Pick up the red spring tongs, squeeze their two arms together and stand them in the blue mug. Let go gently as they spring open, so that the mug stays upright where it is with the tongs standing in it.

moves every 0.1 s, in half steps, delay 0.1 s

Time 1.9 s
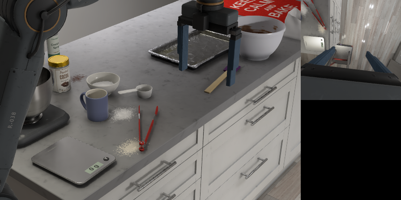C528 R537631526501600500577500437128e450568468

hold
R494508509502498501500
R487518523503494499494
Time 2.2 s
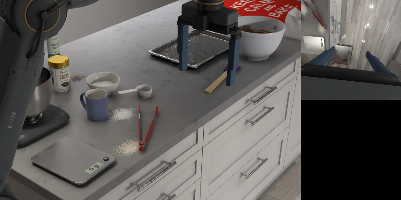C528 R537631527500600501578500437128e449568468

R477532540505490498500
R469546556508486497485
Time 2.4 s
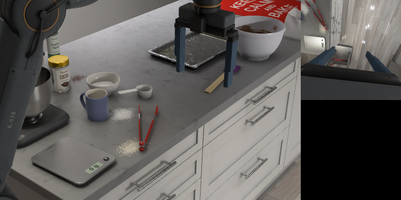C528 R534635531501600503580501440128e448568468

R463556565509484495500
R460560572510482496486
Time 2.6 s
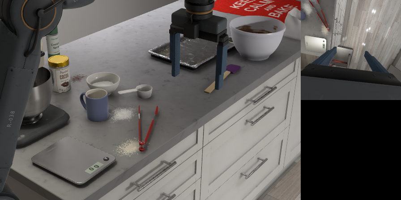C528 R530641538503600506584501445113e446567469

R459564574510482496500
R460566572510482496488
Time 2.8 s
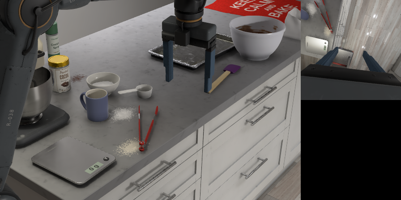C528 R526648546504600509587501451102e445567470

R461564570512482496500
R462566571512484498490
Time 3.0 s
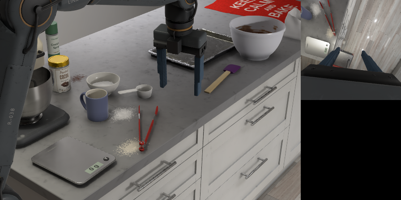C528 R521655554504599513590502457090e444568472

R462568571510484497500
R462568571510484496493
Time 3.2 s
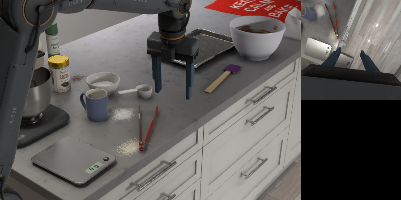C528 R517663562504598517593502463080e444568475

R463568569510484496500
R463568569510484497496
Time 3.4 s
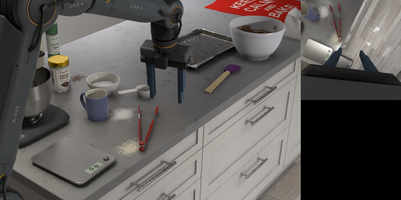C528 R513670570505598521595502469073e445570478

R463570569510484497500
R465568570510484496500
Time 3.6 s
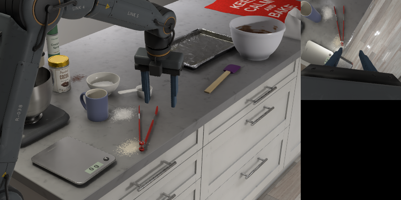C528 R509678577504597524597502475069e446571483

R465570570510484496500
R467570566510486497500
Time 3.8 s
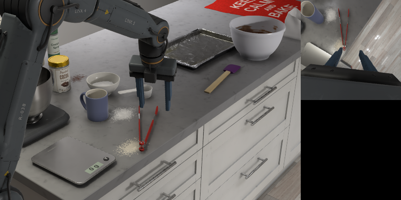C528 R505686585504596527598501481069e447574488

R468566563510486497500
R471562560510486497500
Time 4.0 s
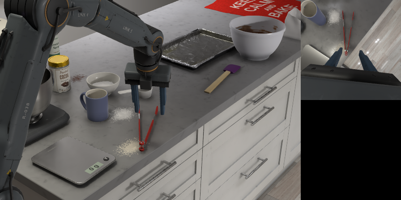C528 R501694592503595530599501486069e448576493

R477550547507490499500
R485534533504494500500
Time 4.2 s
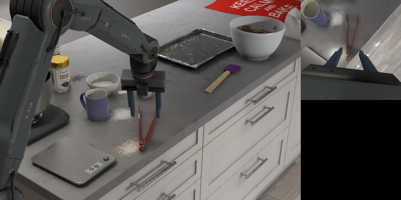C528 R498700598503594533600500491069e449579497

R493518517503496499500
R497506507
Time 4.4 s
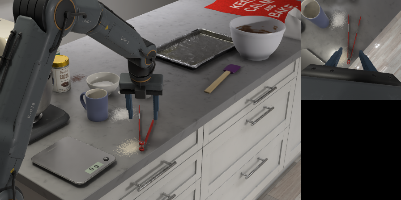C528 R497702600503594533600500492069e449580499

hold
R500500500
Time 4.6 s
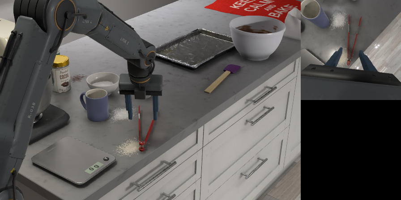C528 R497702600503594534600500492069e449580499

hold
R501510507
R502524516
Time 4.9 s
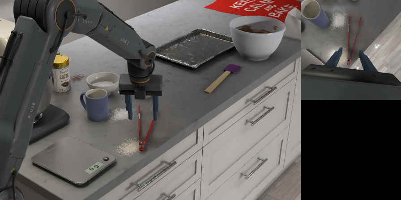C528 R497703601503594534600500492069e449581500

R502542527
R502558533502500501500
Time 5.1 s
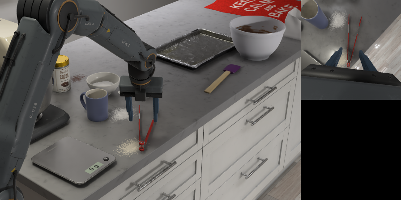C528 R497707603502594534600500492069e451583503

R504562534
R503554525
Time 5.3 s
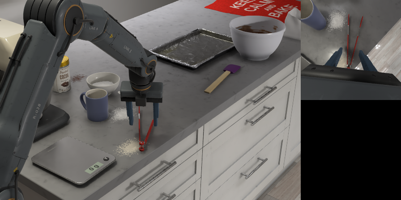C528 R498715607502594534600501492069e453588508

R501540520
R501532513
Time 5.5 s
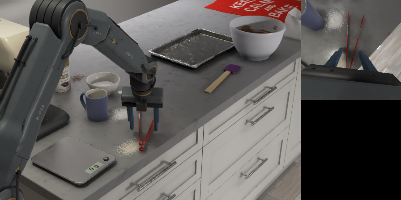C528 R498719610502594534600501492069e454591511

R501520509
hold
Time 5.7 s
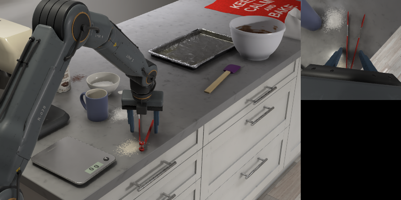C528 R498722611502594534600501492069e455592512

hold
R501498498500500500460
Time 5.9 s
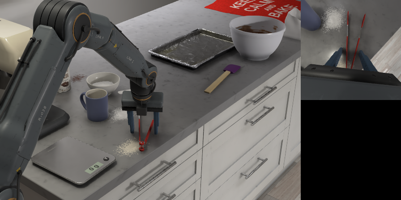C528 R498722611502594534600501492069e455592512

R500500500500500500460
R500500500500500500460
hold
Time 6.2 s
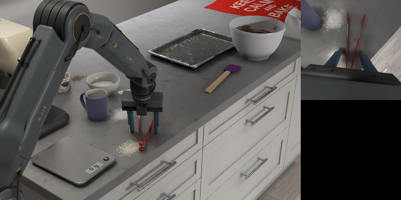C528 R498722611502594534600501492069e455592512

hold
R500500500500500500460
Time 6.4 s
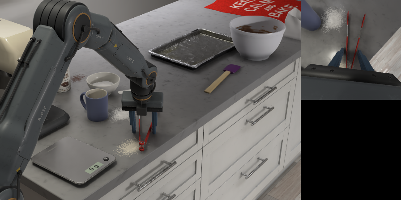C528 R498722611502594534600501492036e455592512

R500500500500500500464
hold
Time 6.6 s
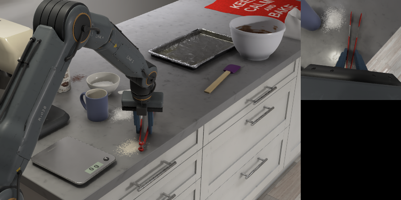C528 R498722611502594534600501492020e455592512

hold
hold
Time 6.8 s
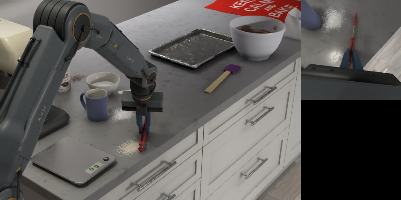C528 R498722611502594534600500492012e455592512

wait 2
R500480500
R500458500499502502500
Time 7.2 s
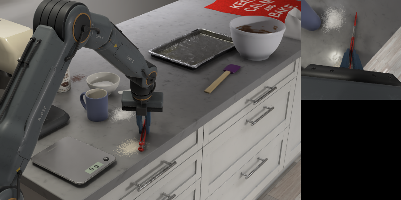C528 R498721611502594534600501492012e454592512

R500436500496508509500
R500428500493516517500
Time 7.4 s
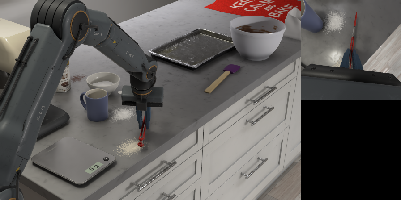C528 R498714611500594533599503490012e454590510

R497424503492520520500
R494430504488522523500
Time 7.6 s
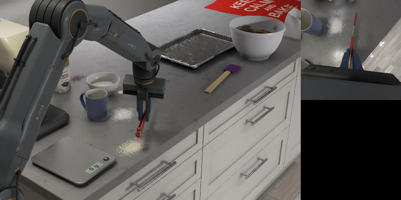C528 R497705611496595530598510482012e454589509

R491436507488524525500
R488438508489524526500
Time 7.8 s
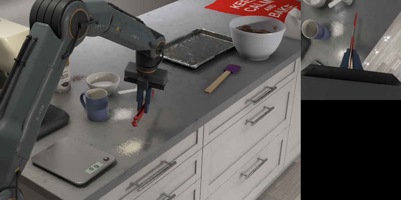C528 R496698611489596526594518472012e455590509

R485440511489524526500
R484440513489524526500
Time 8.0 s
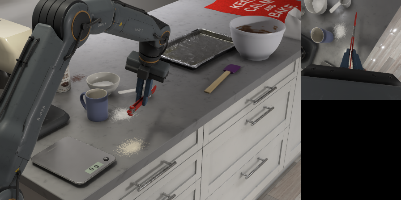C528 R495691612482596523589525462012e456591510

R480444513489524528500
R480446513489524528500
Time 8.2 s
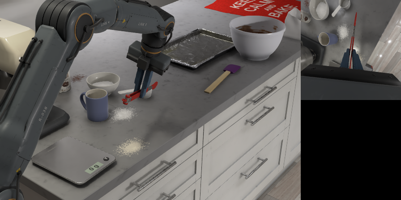C528 R492685613475595520582532453012e457593512

R479448515489524526500
R476450516489524526500
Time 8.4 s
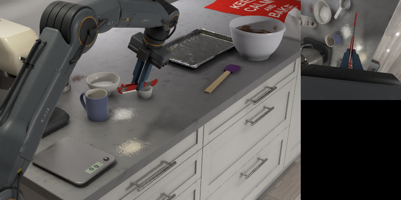C528 R490679615467593519574537444012e459595513

R475452518489524526500
R475456520489524526500
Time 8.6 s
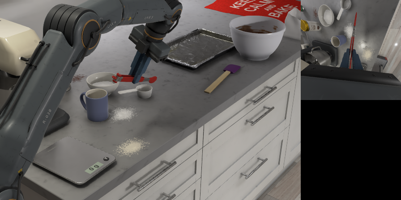C528 R487674617460590518564541436012e460598515

R473458519489524526500
R471460518489524526500
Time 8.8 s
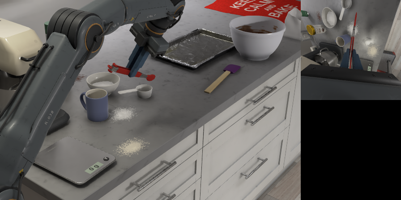C528 R484669619453587518554544428012e462601517

R470462520489524526500
R469464522489524526500
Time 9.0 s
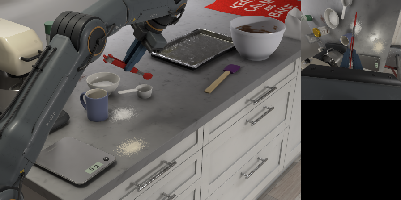C528 R481665621447583519542545421012e463603519

R470468520489524526500
R470472520489524528500
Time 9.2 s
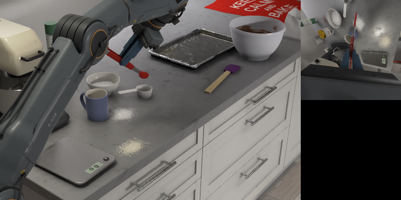C528 R477661623441578520531545416012e463605520

R469474522489524528500
R469478522489524526500
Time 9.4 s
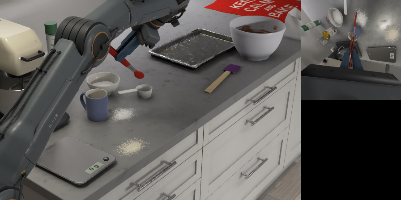C528 R474659626435573522518543412012e464607521

R470480520489524526500
R470484520489524526500
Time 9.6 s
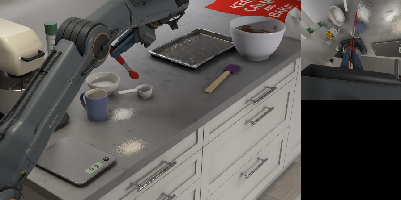C528 R470656628430567525506540409012e464607521

R472490521489524526500
R472492521490524524500
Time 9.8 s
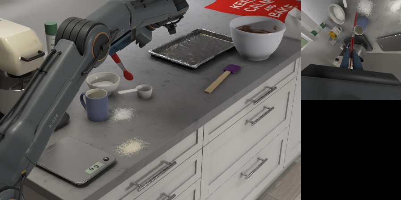C528 R467655630426561529493536407012e464606520

R473494519488524523500
R472496517488524525500
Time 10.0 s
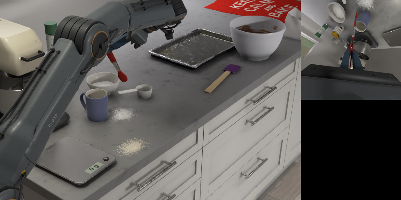C528 R464655632424556533482530406012e463605520

R474498517489526526500
R475500518489526526500
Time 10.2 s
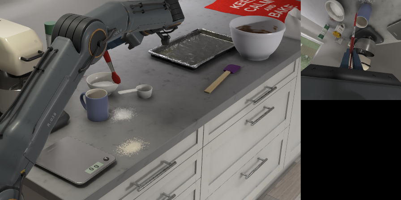C528 R461655634422550538470524408012e462603519

R476502516488524525500
R478502517488524523500
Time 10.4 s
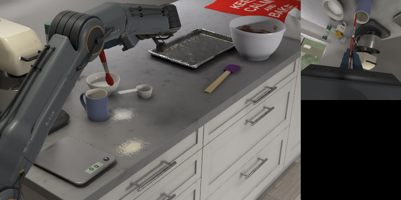C528 R458655636421544543459516410012e461601518

R481500514491522522500
R485500511492520520500
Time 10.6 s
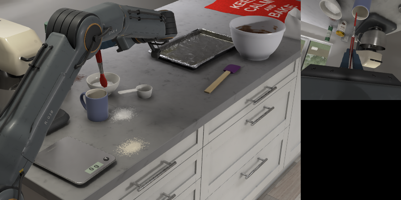C528 R456655638422539549451508414012e460599517

R488500508491514516500
R491500505494510509500
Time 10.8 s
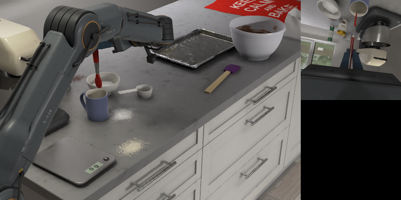C528 R454655639422536552445502416012e459598516

R497500501498504504500
hold
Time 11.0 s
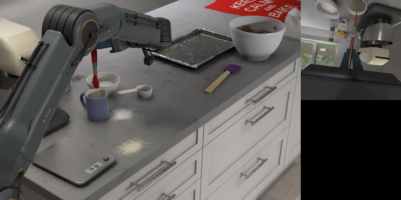C528 R454655639423535553443500418012e458597515

R502500501
hold
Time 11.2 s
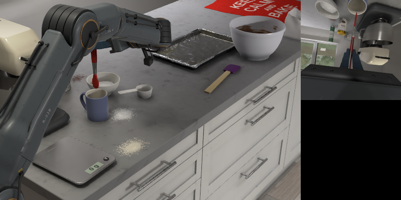C528 R454655639423535553444500417012e458597516

R500502500
R498516499500502500500
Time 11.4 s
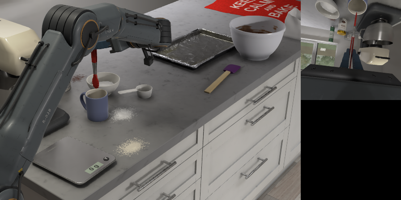C528 R454655639423535553444500417012e458597516

R500534500
R501552498
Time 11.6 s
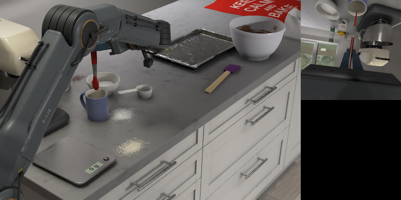C528 R454659639423535554443501418012e459598516

R501566498
R500570500
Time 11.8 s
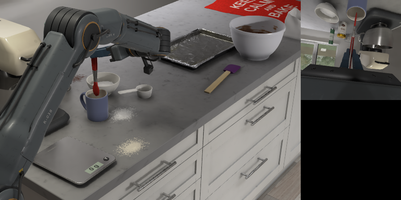C528 R454666639423535554443500418012e460600518

R500568500
R499560497
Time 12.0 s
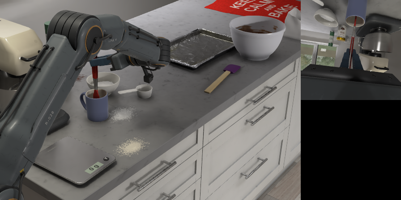C528 R454674639423534554443500418012e461603520

R499548497
R500534500
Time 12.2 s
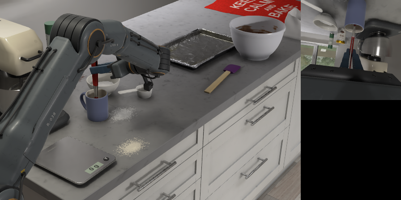C528 R454680639423535554443501418012e462605521

R500522500
R500510500
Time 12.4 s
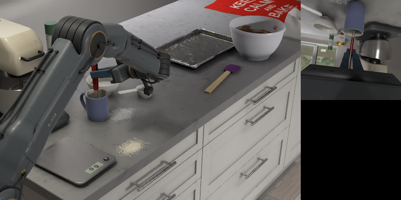C528 R454682639423535554443500418012e462607522

hold
R500502500
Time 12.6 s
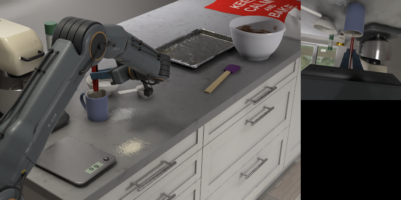C528 R454682639423534554443500418012e462607522

hold
R500502500501500498510
R500502500500500500504
hold
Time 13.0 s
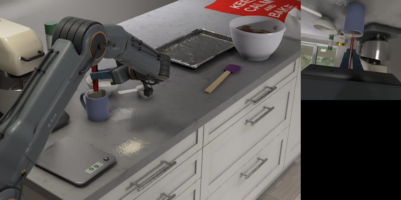C528 R454682639423534554443500418012e462607522

R500500500
hold
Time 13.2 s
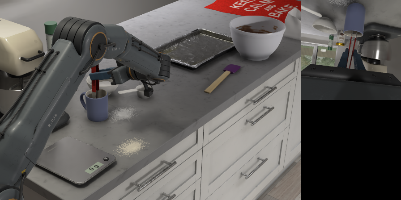C528 R454682639423534554443500418023e462607522

hold
hold
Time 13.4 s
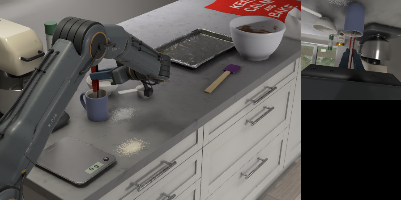C528 R454682639423534554443500418017e462607522

hold
R500500500501500498505
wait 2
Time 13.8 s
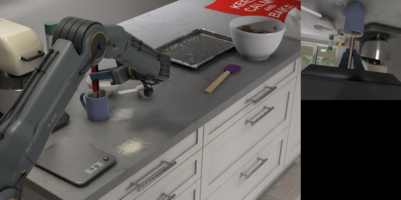C528 R454682639423535554443501418017e462607522

hold
R500500500500500500504
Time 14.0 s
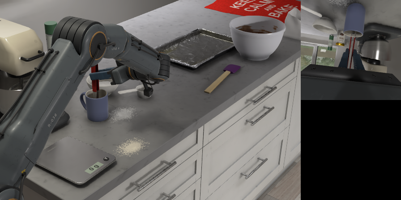C528 R454682639423535554443501418023e462607522

hold
R500500500500500500505
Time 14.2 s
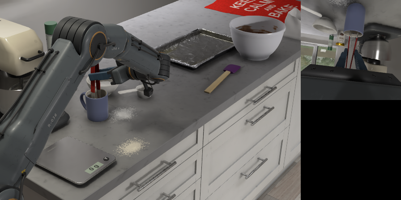C528 R454682639423535554443501418028e462607522

hold
R500500500500500500506
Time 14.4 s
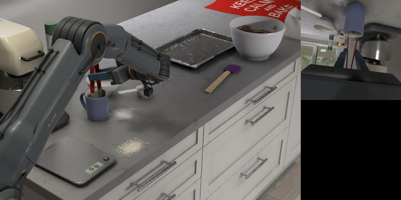C528 R454682639423535554443501418034e462607522

hold
R500500500500500500520
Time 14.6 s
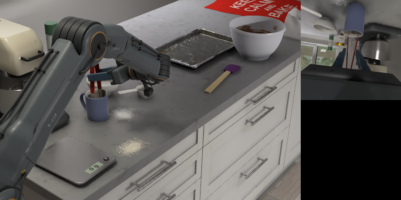C528 R454683639423535554443500418040e462607522

hold
hold
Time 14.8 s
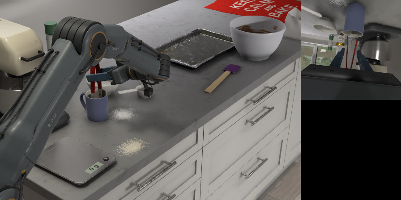C528 R454683639423535554443500418060e462607522

hold
R503498499500500500504
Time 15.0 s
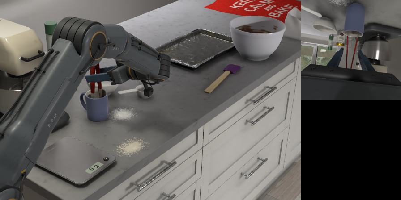C528 R454683639423535554443500418060e462607522

R512494492
R526490483500500500505
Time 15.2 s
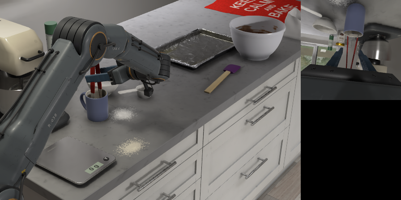C528 R455682639423535554443500418064e462606521

R542484470
R553478461500500500506
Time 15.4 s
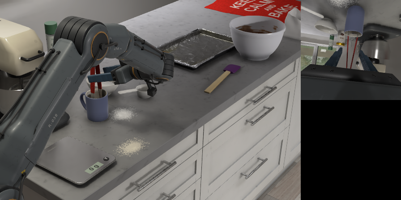C528 R460681636423535554443500418069e464605519

R561470456
R564466455500500500503
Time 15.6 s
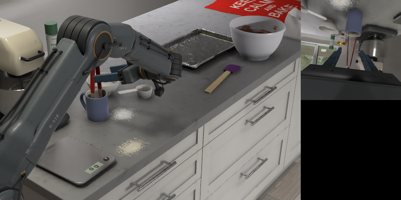C528 R466677631423535554443501418075e467604516

R558466459
R548470466
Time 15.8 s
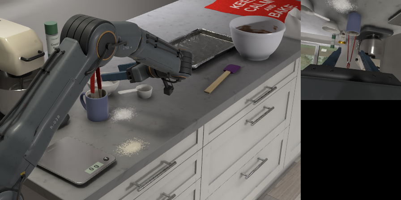C528 R473673626423535554443501418078e469602513

R534478475
R521484485
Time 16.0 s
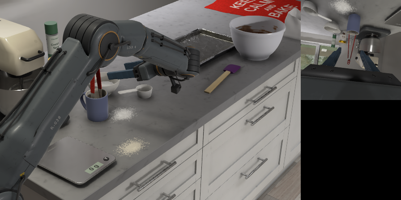C528 R477671623423535554443501418078e471602511

R509492493
hold
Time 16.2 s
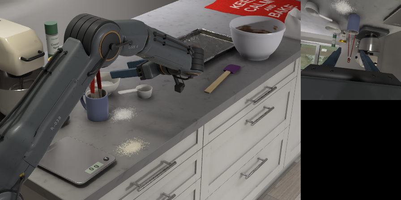C528 R479670622423535554443501418078e471601511

R500500500
hold
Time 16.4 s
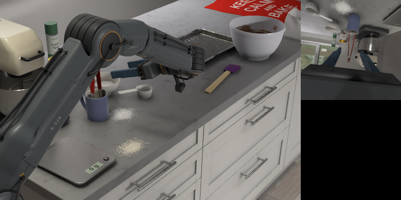C528 R479670622423535554443501418078e471601511

hold
hold
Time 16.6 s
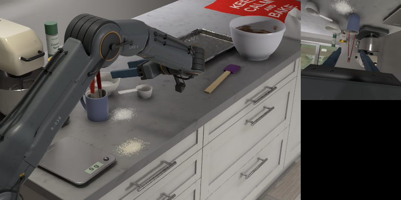C528 R479670622423535554443501418078e472602511

hold
hold
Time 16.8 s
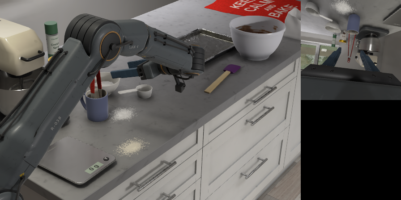C528 R479670622423535554443501418078e472602511

hold
hold
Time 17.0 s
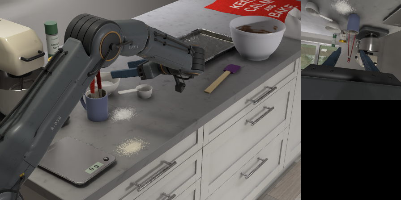C528 R479670622423535554443501418078e472602511

done
